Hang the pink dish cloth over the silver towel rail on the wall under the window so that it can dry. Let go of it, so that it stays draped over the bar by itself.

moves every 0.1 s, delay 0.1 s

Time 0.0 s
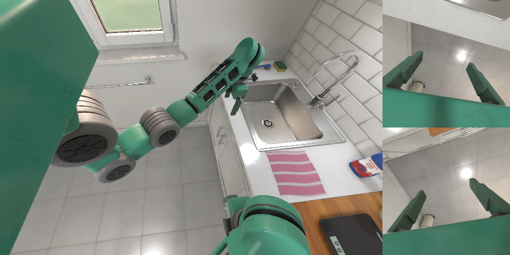C558 R534628245500600500511500401104e473600182 L550626363500600500511500401104e477592309

hold
B500505500
B500517500
B500533500
B500546500
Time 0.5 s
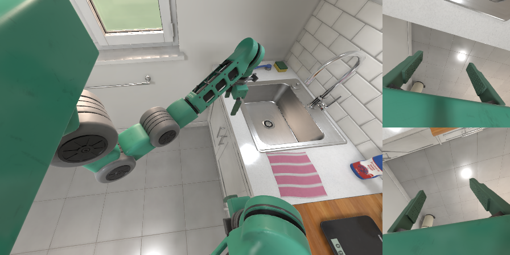C558 R534627244500600500511500401104e473600182 L550626362500600500511500401104e477592309

B500554500
B500555500
B500550500
B500538500
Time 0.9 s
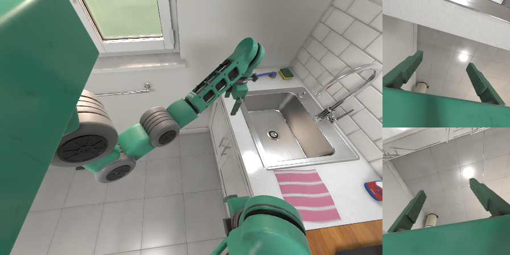C558 R534628245500600500511500401104e473600179 L550626363500600500511500401104e478592306

B500523500
hold
hold
hold
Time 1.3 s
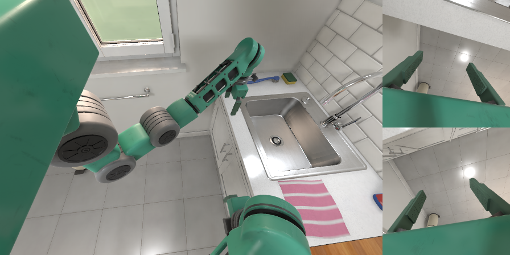C558 R534628245500600500511500401104e473600182 L550626363500600500511500401104e477591309

hold
hold
hold
R508500499500496500466 L507500491500505500466
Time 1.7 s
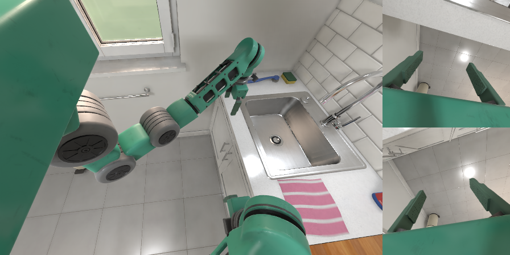C558 R534628245500600500511500401104e473600182 L550626363500600500511500401104e477592309

R517500498500491500500 L514500483500510500500
R527499497500487500500 L522500474500514500500
R532499497500485500500 L525500469500517500500
R534499497500484500500 L526499466500518500500
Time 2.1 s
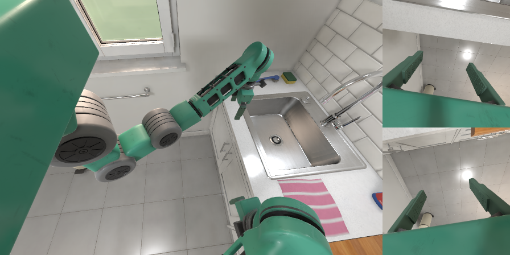C558 R544627244499600500528500404095e478598185 L558626353500600500492500400100e480591306

R534499497500483499500 L527499466500519500500
R533499497500483499500 L527500467500519500500
R533499497500484499500 L527500467499519500500
R534499497500484500500 L527500467499518500500
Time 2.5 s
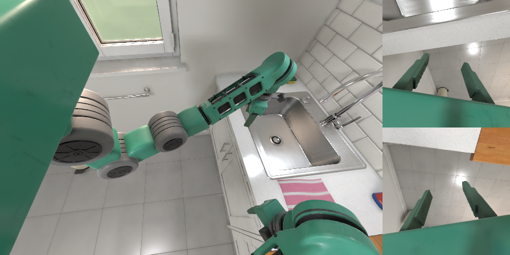C558 R558627243500600500551500414070e487595189 L569626339500600500465500406070e486590303

R534499497500483500500 L527500466500518500500
R534499497501483499500 L527500466500518499500e515493491
R533499497501484499500 L526500467500519499500e515491491
R533499497500484500500 L526499467500519500500
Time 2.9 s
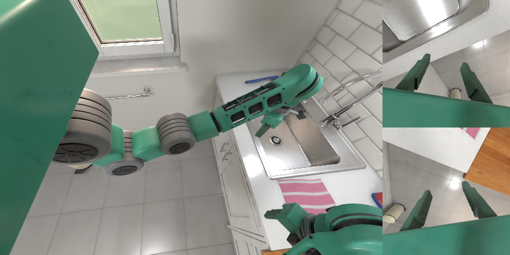C558 R572628241500600500570500429070e496592192 L581627324500600500441500419070e493587299

R534499497500484500500 L527499467500519500500
R534499497500484499500 L527500467499518500500
R533499497500483499500 L526500466500518500500
R533499497500483499500 L527499466500519499500
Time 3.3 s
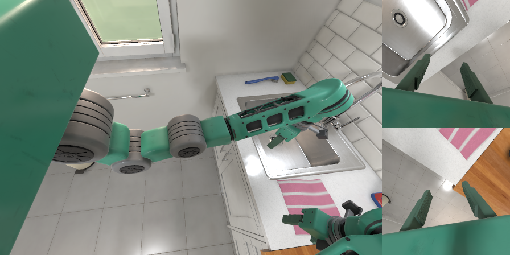C558 R585628240500600500584500446070e504588195 L591627312499600500423499436070e499585296

R533499497500484500500 L527499467500519499500e521494489
R533499497500484500500 L527500467500518500500e522492489
R534498497501484499500 L527499466500518500500e522488488
R534497497501483499500 L527498466499519499500
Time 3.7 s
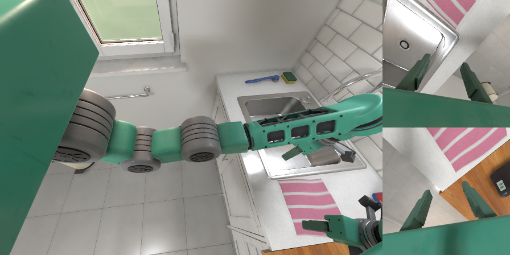C558 R599626239499600499595501468070e515580197 L602625298500600501409500459070e508580291

R533499497500483499500 L526500467499519500500
R534499497500483499500 L527500467500518500500
R534499497500485500500 L527499468500518499500
R527498498500488500500 L521499474500514499500
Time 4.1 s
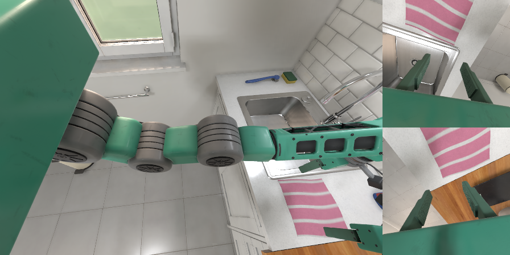C558 R613625238500600500600500492070e526570199 L613625283499600500401499485070e518571286

R516499499500492499500 L513499484500509499500
R507501500501496499500 L506500492
L502501498500501500500
hold
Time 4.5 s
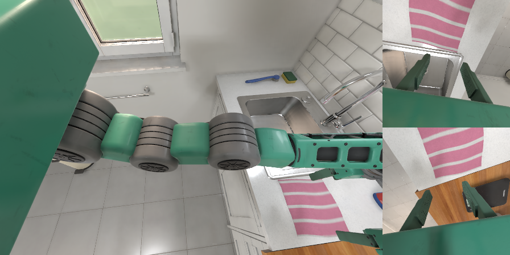C558 R619625237500600500600500502070e532562200 L618625277500600500400500497070e524564282

hold
hold
R500504500 L500503500
R500509500e501521501 L500509500e500524500
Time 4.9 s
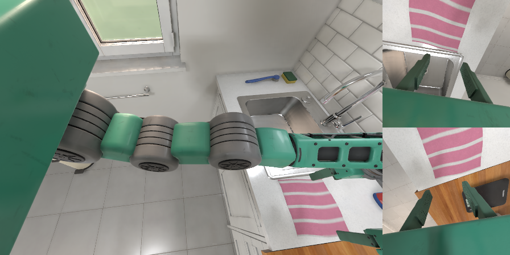C558 R619625237500600500600500502070e532562200 L618625277500600500400500497070e524564282

R500517500e501529501 L499517500e499531501
R499524499e500528501 L498524500e500530500
R500525500e500525500 L501525500e500526500
R500530500e500528500 L501531500e500528500
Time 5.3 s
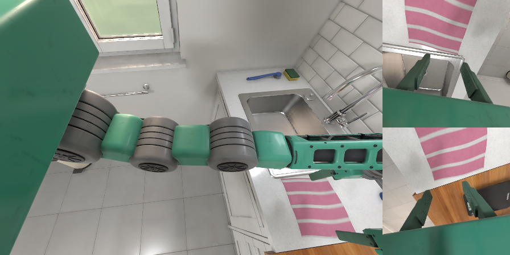C558 R619626237500600500600500502070e532566200 L618626277500600500400500497070e524569282

R500529500e500526501 L500529500e499526500
R500524500e501524501 L499524500e499524500
R501522500e500523501 L501522500e499523500
R500522500e500522501 L500522500e500522500
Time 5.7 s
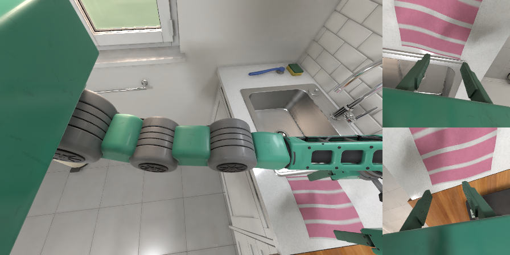C558 R620627237500600500600500502070e532566200 L618627277500600500400500497070e524568282

R499521500e500521501 L500521500e500521500
R500520500e500521501 L500519500e500520500
R500521500e500521501 L500520500e500521500
R500520500e500519501 L500520500e500520500
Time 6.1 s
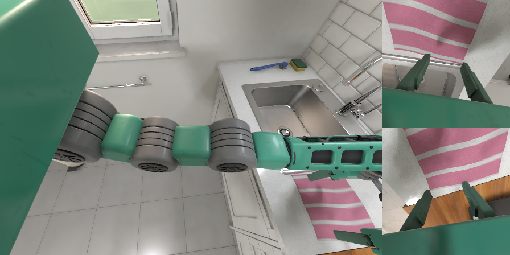C558 R619627237500600500600500502070e532566200 L618627277500600500400500497070e524568282

R500519500e500519501 L500520500e500520500
R500517500e500518501 L500516500e500518500
R500511500e500514501 L500511500e500514500
Re501507501 Le501507500
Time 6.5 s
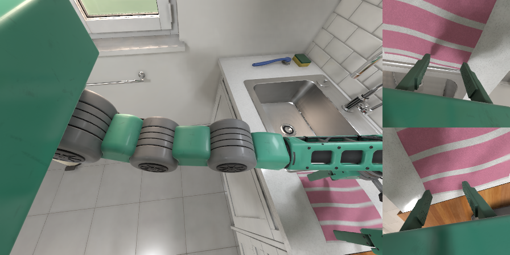C558 R619627237500600500600500502070e532566200 L618627277500600500400500497070e524569282

hold
hold
hold
hold
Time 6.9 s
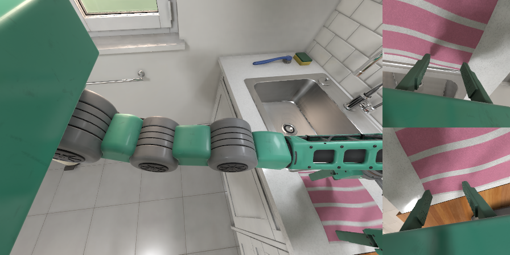C558 R620625237500600500600500502070e533566200 L618625277500600500400500497070e524569282

R499501500
R498502501 L499502501500501500500
R497504501499500500500 L498504501
R497504501 L497505501
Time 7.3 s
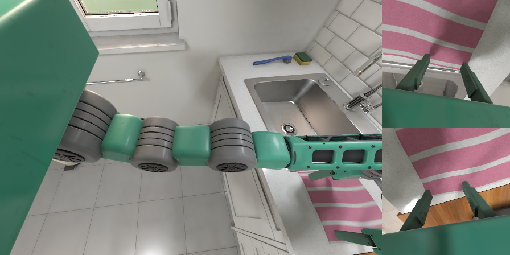C558 R619626237500600500600500502070e532568200 L618626277500600500400500498070e524570282

R498504501 L498504501
R499506501 L499505501
R500506501 L499506501
R500506500 L500506500
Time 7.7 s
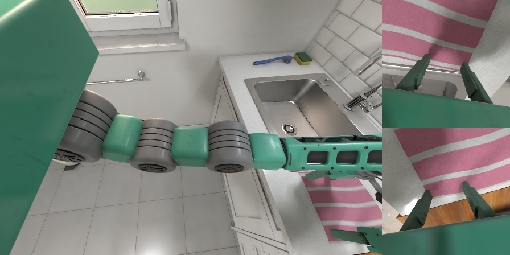C558 R618628238500600499600500502070e532569200 L617628278500600500400500498070e523572282

R500506500 L500506500
R500506499 L500506500
R500506500 L500507500
R500506500 L500506500
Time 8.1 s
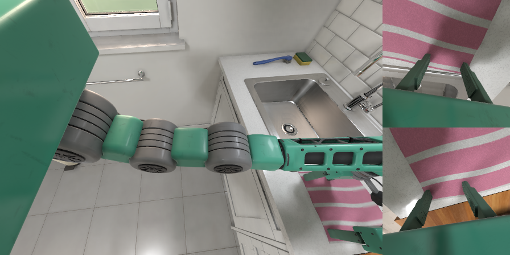C558 R618631238500600500600500502070e531570200 L618630278500600500400500498070e523573282

R500499500 L500500500
R499499499
hold
hold
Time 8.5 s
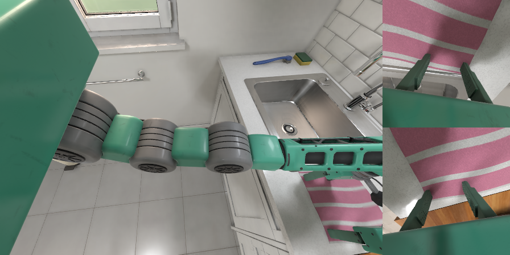C558 R618630238500600499600500502070e532570200 L618630278500600500400500498070e523573282

hold
hold
R500502500500500500488 L499501499499500500490
R500503500500500500477 L499502499499500500490
R500503500 L500503500500500500490
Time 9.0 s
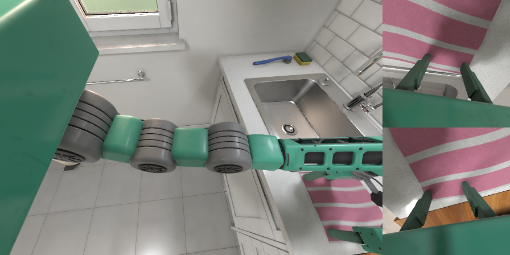C558 R618631238500600500600500502070e531570200 L617630278500600499400500498070e523573282

R499504500500500500490 L500504500
R499504500500500500490 L499505500
R499504500500500500490 L499506500500500500490
R500504500500500500490 L499506500500500500490
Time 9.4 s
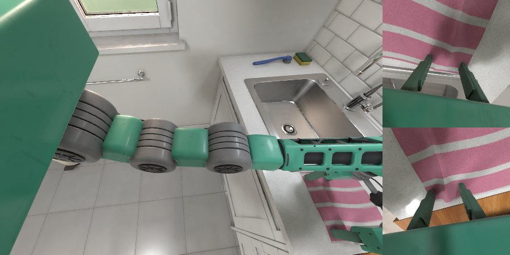C558 R618632238500600500600500502047e531571200 L618631278500600500400500498058e523574282

R500504500500500500490 L499506500500500500490
R500504499500500500490 L499506500500500500490
R499504499500500500490 L499506500500500500490
R499504499500500500490 L499507500500500500490
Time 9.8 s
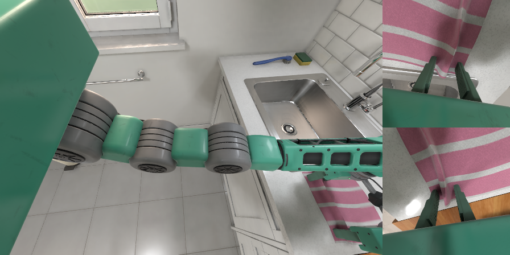C558 R618633238500600500600500502029e532571200 L618632278500600500400500498038e523574282

R499504500500500500490 L499507500500500500490
R500504500500500500490 L499507500500500500490
R500504500500500500490 L499506500500500500490
R499503499500500500493 L498505500500500500490
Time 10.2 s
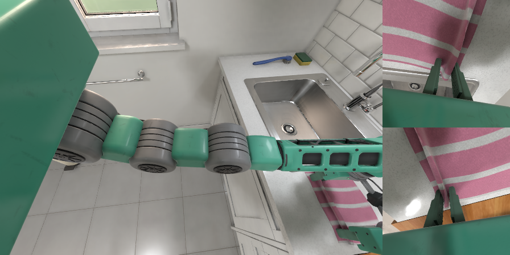C558 R618633238500600500600500502009e532571200 L618633278500600500400500498019e523574282

R499502499500500500495 L498505500500500500491
L499504500500500500493
L500503500500500500495
hold
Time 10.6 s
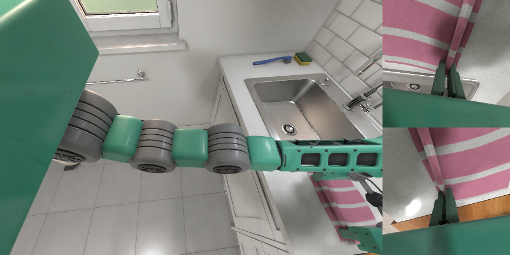C558 R618633238500600500600500502003e532572200 L618633278500600500400500498007e523575282

hold
hold
R499492499 L499492499
R498481499500500498500 L498482499500500499500
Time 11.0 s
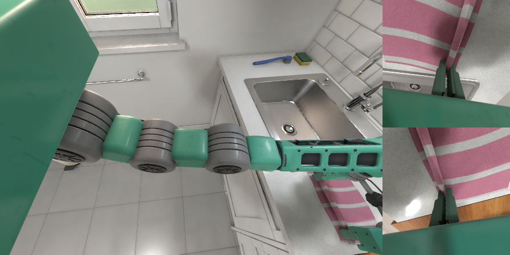C558 R618632238500600500600500502003e532571200 L617632278500600500400500498007e523574282

R496475498500500494500e488517497 L496474498501500495500e488514499
R493475497500499491500 L492475496501499491500e482530498
R489476496500499490500 L488477495500499490500e479532498
R488472495501499488500e478537495 L486473493501499487500e488515499
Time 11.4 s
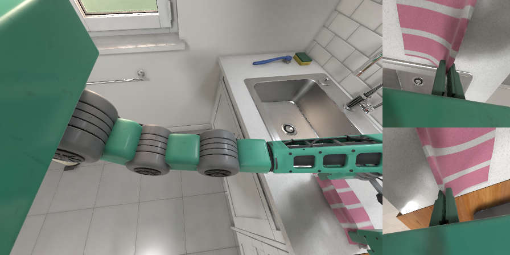C558 R616623237509600500600491503003e527577199 L615623276509600500400509497007e519580282

R486467494501498484500 L485466492501498484500
R481469491501498482500 L479469490501498481500
R477473490501498481500 L475474490501498481500
R476479489501499481500 L473478489502498481500
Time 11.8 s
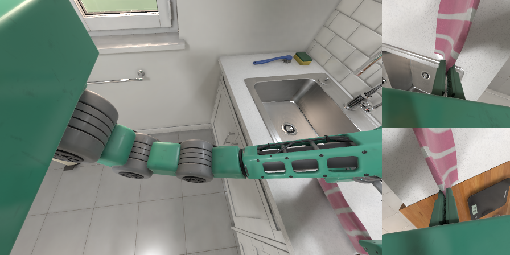C558 R608608233536593503593464505003e512596195 L606608272536593503407536495007e502595280

R475483489501499481500 L473482488502498482500
R473487489501498481500 L470487487501498482500
R471490488500498482500 L468490487501498482500
R471490488501499482500 L467491487501498481500
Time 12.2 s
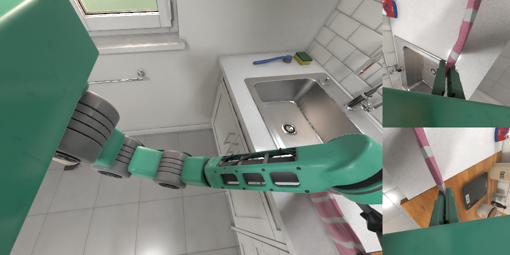C558 R597602228560580506579439507003e495611189 L594602267560580506420560494007e483610278

R471490488501499481500 L467490487501498481500
R474491490501498484500 L471491489501499484500
R480492492501499488500 L478493491501499488500
R490495495500500492500 L489495495501499493500
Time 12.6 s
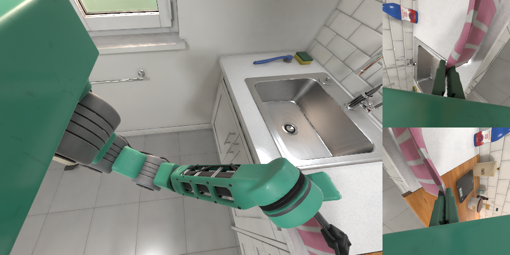C558 R586598224577564508563423507003e479621181 L582598262577564508437577493007e466620280

Le498511499
R500500500 L500499500500500499500
hold
hold
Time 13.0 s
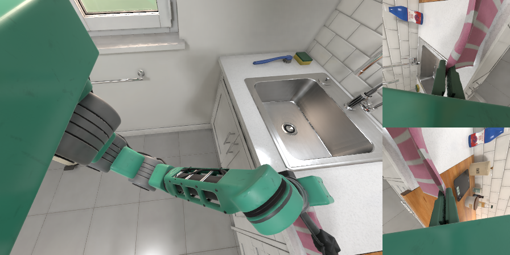C558 R585597223579561508561421507003e476623180 L581597262579561509439579493007e464622280

hold
hold
hold
hold
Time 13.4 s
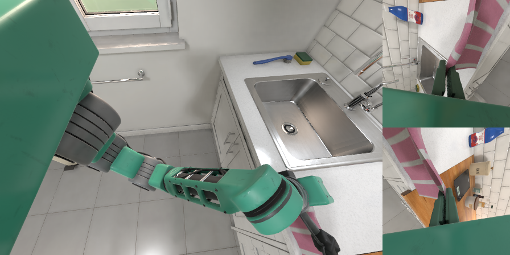C558 R585597223579561508561421507003e477623180 L581597262578561509439579493007e464622280

hold
hold
hold
hold
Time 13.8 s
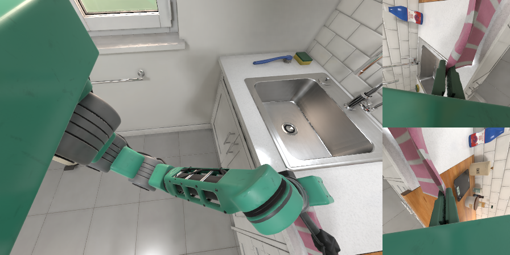C558 R585597223579561508561421507003e477623180 L581597262578561509439579493007e464622280

hold
hold
hold
hold
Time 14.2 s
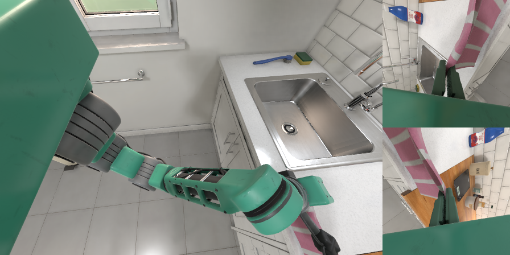C558 R585597223579561508561421507003e477623180 L581597262578561509439579493007e464622280

hold
hold
hold
hold
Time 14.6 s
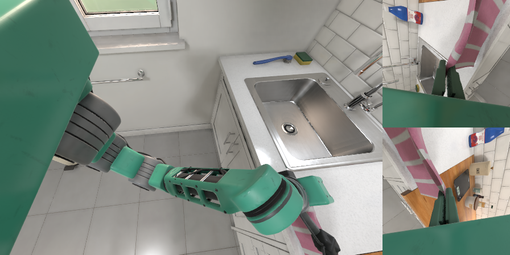C558 R585597223579561508561421507003e477623180 L581597262578561509439579493007e464622280

hold
hold
hold
hold
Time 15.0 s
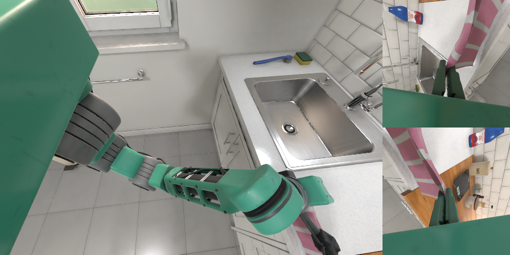C558 R585597223579561508561421507003e477623180 L581597262578561509439579493007e464622280

hold
B500502504
B499505511
B498509518
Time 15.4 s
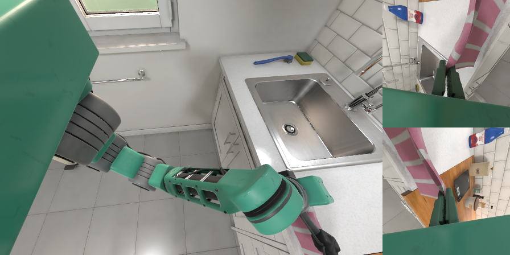C558 R585597223579561508561421507003e477623180 L581597262578561509439579493007e464622280

B497512525
L500500501 B496515532
B495517538
B494520544
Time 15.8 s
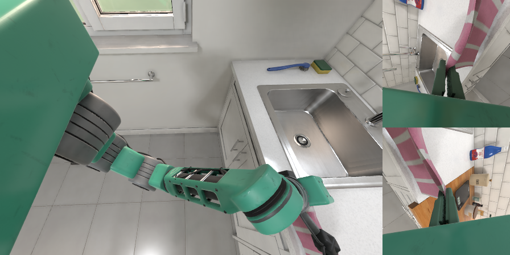C558 R585597223579561508561421507003e477623180 L581597262578561509439579493007e464622280

B493523549
B492526555
B492528561
B491530565
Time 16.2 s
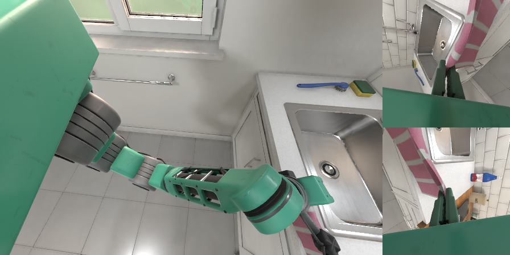C558 R585597223579561508561421507003e477623180 L581597262578561509439579493007e464622280

B490532569
B490534573
B489536577
B488537580
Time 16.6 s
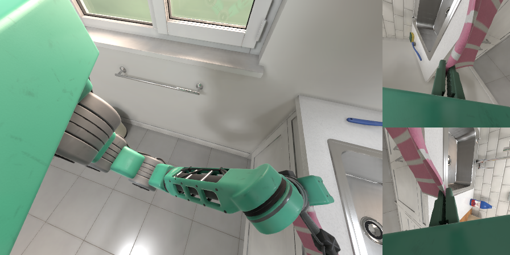C558 R585597223579561508561421507003e477623180 L581597262578561509439579493007e464622280

B488538583
B488539585
B487539585
R500500500500499500500 B487539585
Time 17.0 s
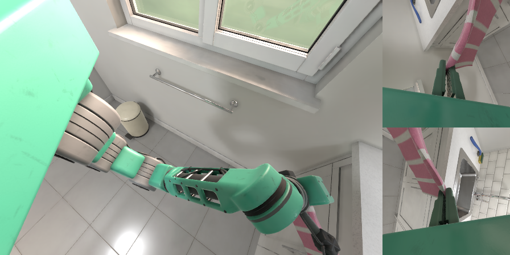C558 R585597223579561508561421507003e476623177 L581597262578561509439579493006e467622277

R498500500 B487539585
B487540586
B488540585
B488538583
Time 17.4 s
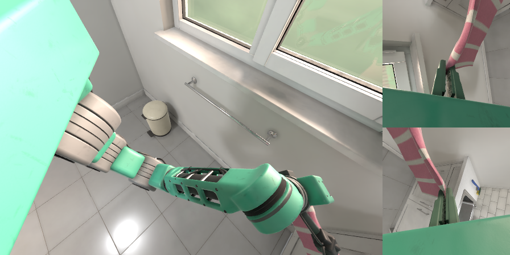C558 R585597223579561508561421507003e476623177 L581597262578561509439579493006e467622277

B488537581
B488536580
B489535575
B490533572
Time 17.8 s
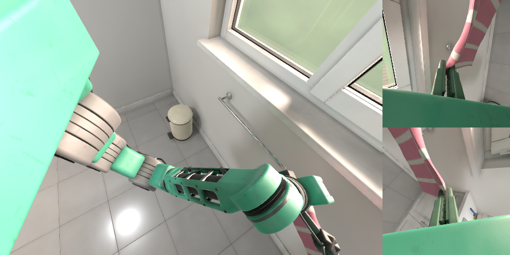C558 R585597223579561508561421507003e477623180 L581597262578561509439579493006e464622280

R500500499 B491531568
B491529563
B492528559
B493525554
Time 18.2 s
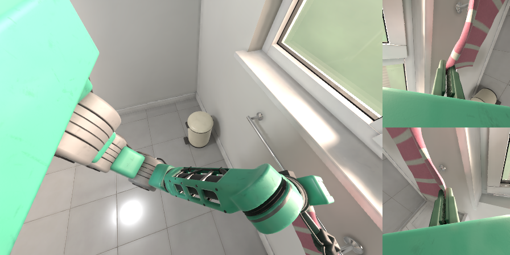C558 R585597223579561508561421507003e476623178 L581597262578561509439579493006e466622278

B494522547
B495519541
B496516535
B496513529
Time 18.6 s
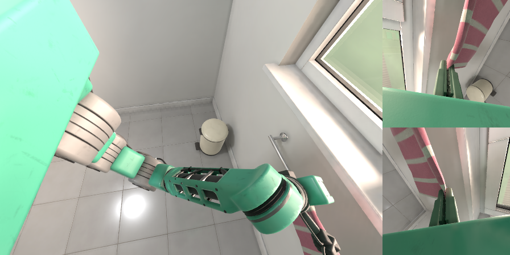C558 R585597223579561508561421507003e477623180 L581597262578561509439579493003e465622280

B497511522
B498508515
B499504509
hold
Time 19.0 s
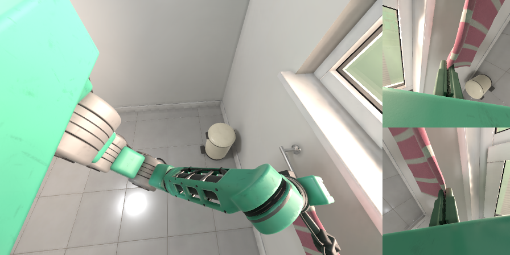C558 R585597223579561508561421507003e477623179 L581597262578561509439579493003e465622279

hold
hold
hold
hold
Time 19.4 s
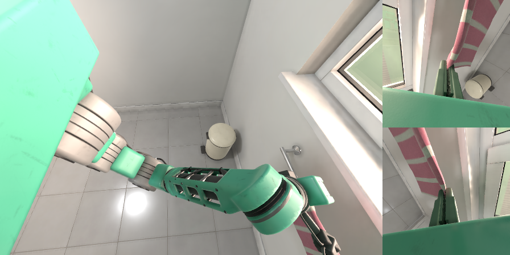C558 R585597223579561508561421507003e477623180 L581597262578561509439579493003e465622280

hold
hold
hold
hold
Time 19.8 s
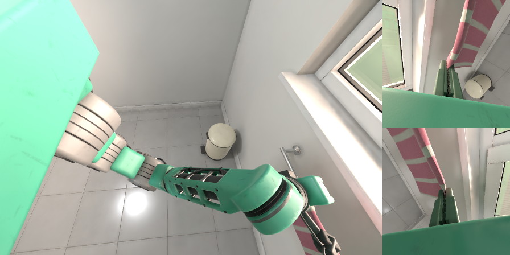C558 R585597223579561508561421507003e477623180 L581597262578561509439579493003e465622280

hold
hold
hold
hold
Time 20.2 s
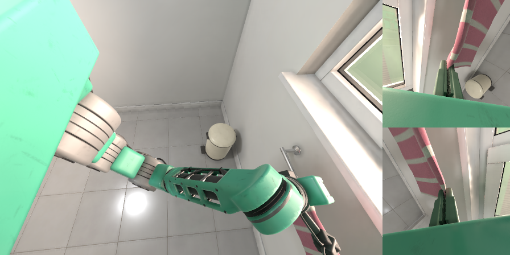C558 R585597223579561508561421507003e477623180 L581597262578561509439579493003e465622280

hold
hold
hold
hold
hold
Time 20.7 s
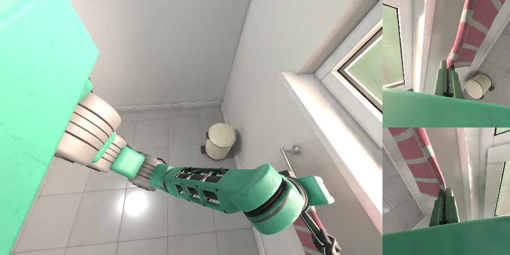C558 R585597223579561508561421507003e477623180 L581597262578561509439579493003e465622280

hold
R512505501500500499500 L512505501500500499500
R526512502500500497500 L526512502500500497500
R539517503501501495500 L539517503500501495500
R545520504501501494500 L546520504501501494500
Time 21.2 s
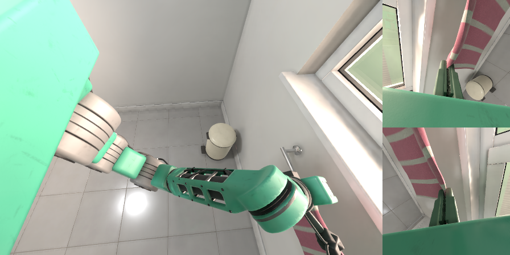C558 R590600224580560508560420507003e478623180 L586600262579560509440580493003e466622280

R549523504501501494500 L550522505501501494500
R550522504501501494500 L550522504500501494500
R550521504501500494500 L550522504500501493500
R549523504501500494500 L549523504500501493500
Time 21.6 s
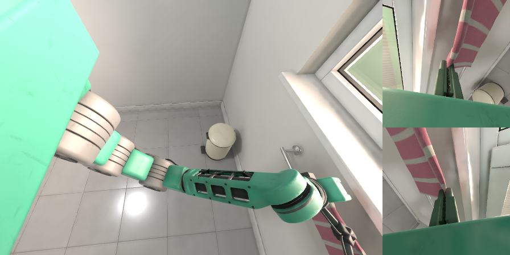C558 R612610226585553508552415505003e487623183 L608610264585553508447585495003e476623279

R545525503501500494500 L545524504500500494500
R538526503501500495500 L539526503500500496500
R524533502500500499500 L526533502
R511539501500500502500 L512539501500500502500
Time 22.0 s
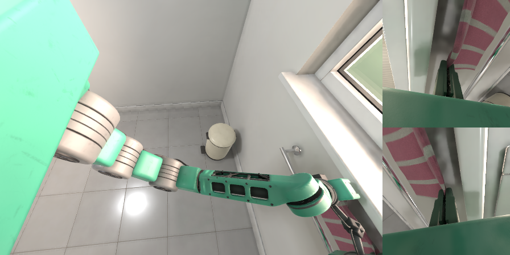C558 R630621227588547508547412504003e494623184 L626620266588547508453588495003e483622279

R498543500500500504500 L498543500500500504500
R489541499500500504500 L489542499500501504500
R483537499499500504500 L482538498500501505500
R479533498499500504500 L479533498500500504500
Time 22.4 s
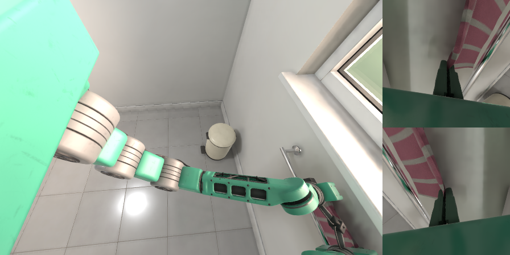C558 R629638227585552508551414504003e490626183 L625638266585552508449586496003e479625279

R477527498500500504500 L477527498499500504500
R477523498500500504500 L477523498499500504500
R482517499500500503500 L482515498
R489510499 L488511499500500502500
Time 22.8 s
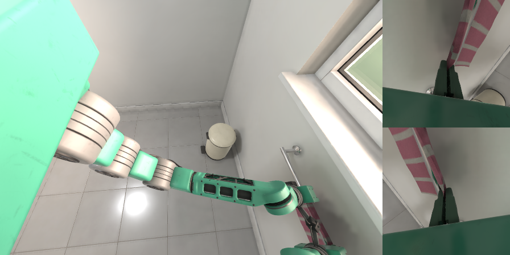C558 R619649226582556508556417505003e483629180 L616649265582556507444583495003e472628281

R495504499500500501500 L495505500
L499501500
hold
hold
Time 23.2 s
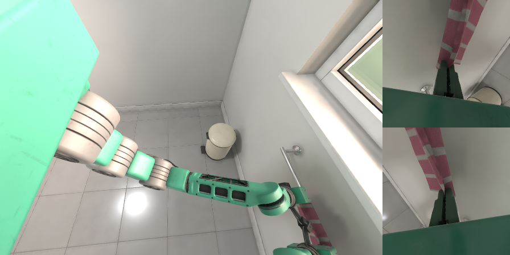C558 R617651226582557508557418505003e482629180 L613651265582557507443582495003e470628281

hold
hold
hold
hold
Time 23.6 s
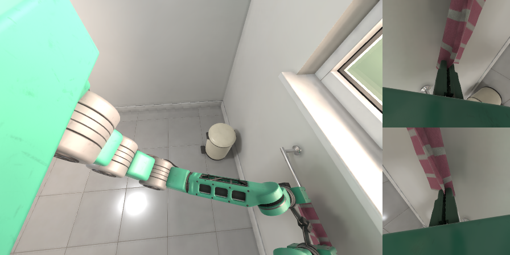C558 R617651226581557508557418505003e482629180 L613651265581558507443582495003e471628281

hold
hold
hold
hold
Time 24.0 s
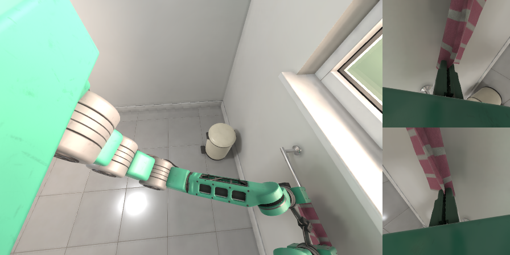C558 R617651226581557508557418505003e482629180 L613651265581558507443582495003e471628281

hold
hold
hold
hold
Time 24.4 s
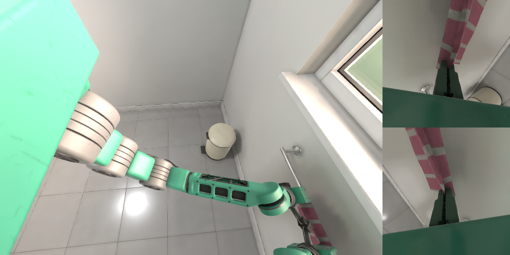C558 R617651226581557508557418505003e482629180 L613651265581558507443582495003e471628281

hold
hold
R500501500500500500515
hold
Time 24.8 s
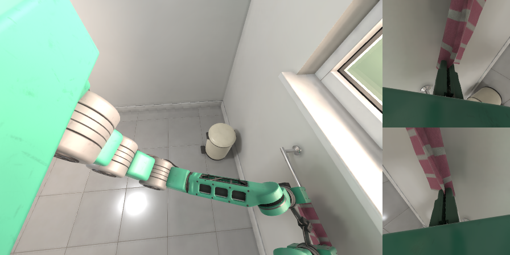C558 R617651226581557508557418505003e482629180 L613651265581558507443582495003e471628281

hold
hold
hold
hold
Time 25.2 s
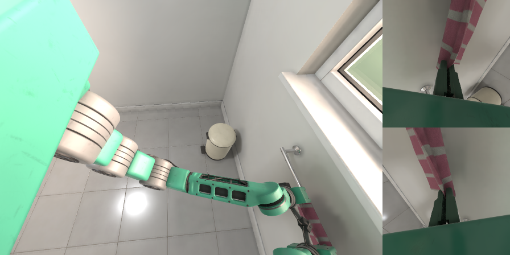C558 R617651226581557508557418505010e482629180 L613651265581558507443582495003e471628281

hold
hold
R499501500500500500508
R498505500
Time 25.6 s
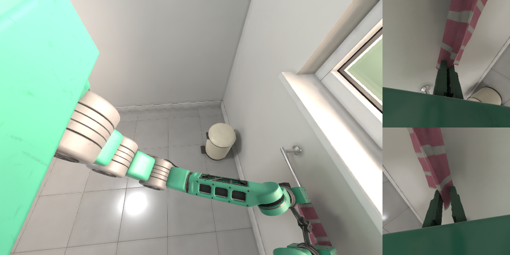C558 R617651226581557508557418505018e482629180 L613651265581558507443582495003e471628281

R497511500
R495517500499500500500
R490520500
R481519499500500502500
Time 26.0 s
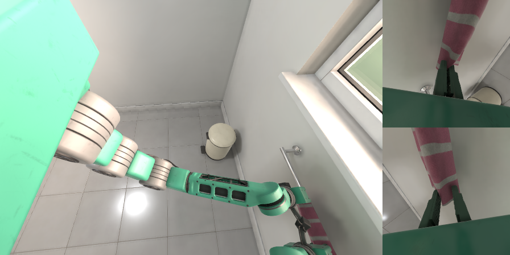C558 R616656226581558507557418505026e479630179 L614651265581558507443582495003e470628281

R471514497500500503500
R462507496500500504500
R459502496499500505530
R466499497499500505500
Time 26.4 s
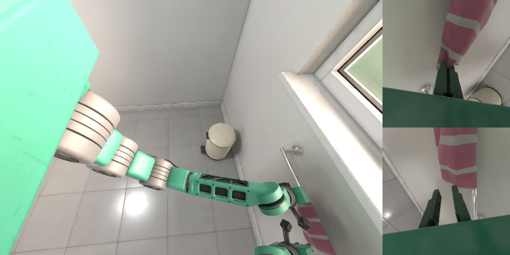C558 R602661225579561507561421506026e469632174 L614651265581558507443582495003e471628281

R477499498 L500500500500500500515
R489499500
R496500500500500501500
hold
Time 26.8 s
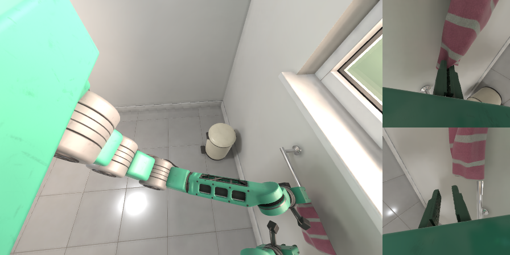C558 R594661224577564507564423506028e465633172 L613651265581558507443582495004e471628281

hold
hold
L500501500500500500508
L499506500
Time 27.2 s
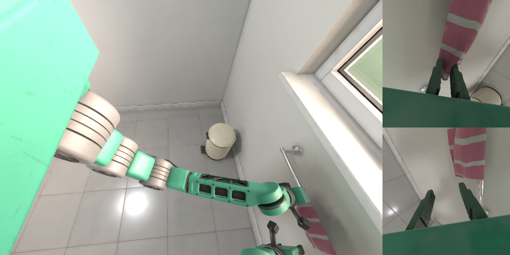C558 R594661224576564507564424506056e465633172 L613651265581558507443582495019e470628281

R501500500 L497511500
L495517499
L491519499
L481518498500500501500
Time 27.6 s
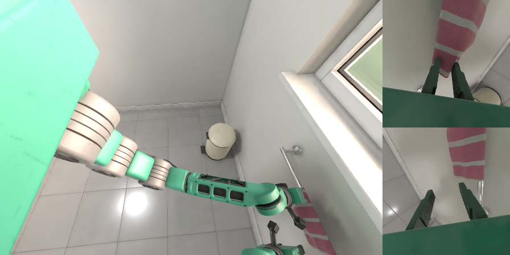C558 R594661224576564507564424506056e465633172 L612656265581558507443582495026e468630281

L470514497500500503500
L462508496500500505500
L460502497500500505530
L467499497499500504500
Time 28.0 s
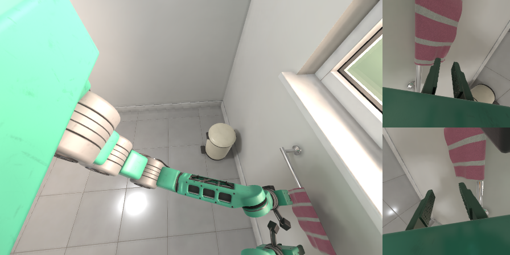C558 R594661224576565507564424506056e465633172 L599661263579561507439579495026e456632283

L477499498500500503500
L489500499
hold
R500500500
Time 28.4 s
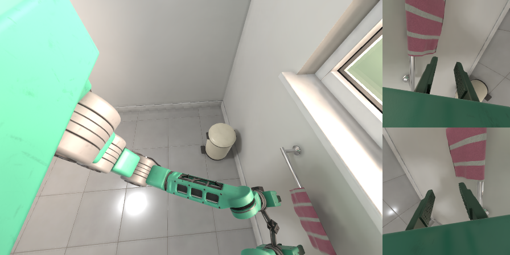C558 R594661224576565507564424506056e465633172 L590661263576564507436577495047e452632285

hold
hold
hold
hold
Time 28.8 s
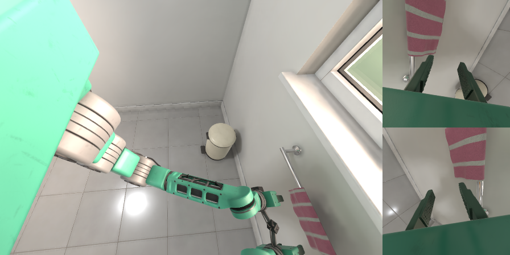C558 R594661224576564507564424506056e465633172 L590661263576564507436577495056e452632285

hold
hold
hold
hold
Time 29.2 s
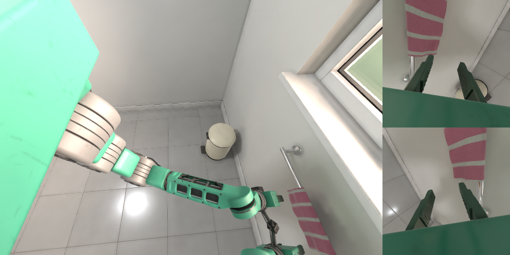C558 R594661224576564507564424506056e465633172 L590661263576564507436577495056e452632285

hold
hold
hold
hold
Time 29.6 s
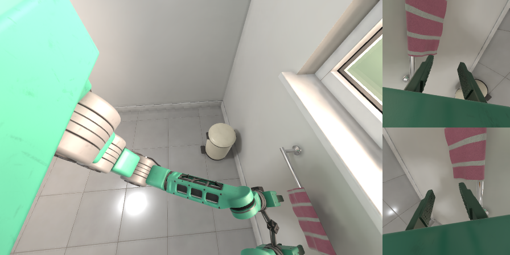C558 R594661224576564507564424506056e465633172 L590661263576564507436577495056e452632285

hold
hold
hold
hold
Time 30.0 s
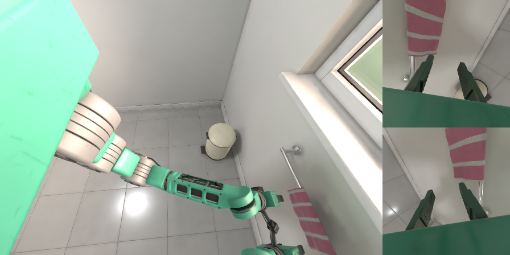C558 R594661224576564507564424506056e465633172 L590661263576564507436577495056e452632285

hold
hold
hold
hold
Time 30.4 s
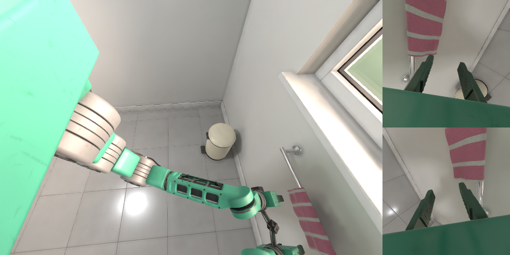C558 R594661224576564507564424506056e465633172 L590661263576564507436577495056e452632285

hold
hold
hold
hold
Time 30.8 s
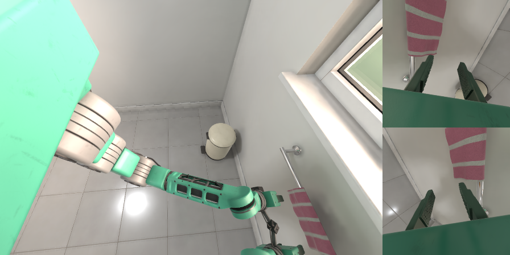C558 R594661224576564507564424506056e465633172 L590661263576564507436577495056e452632285

done
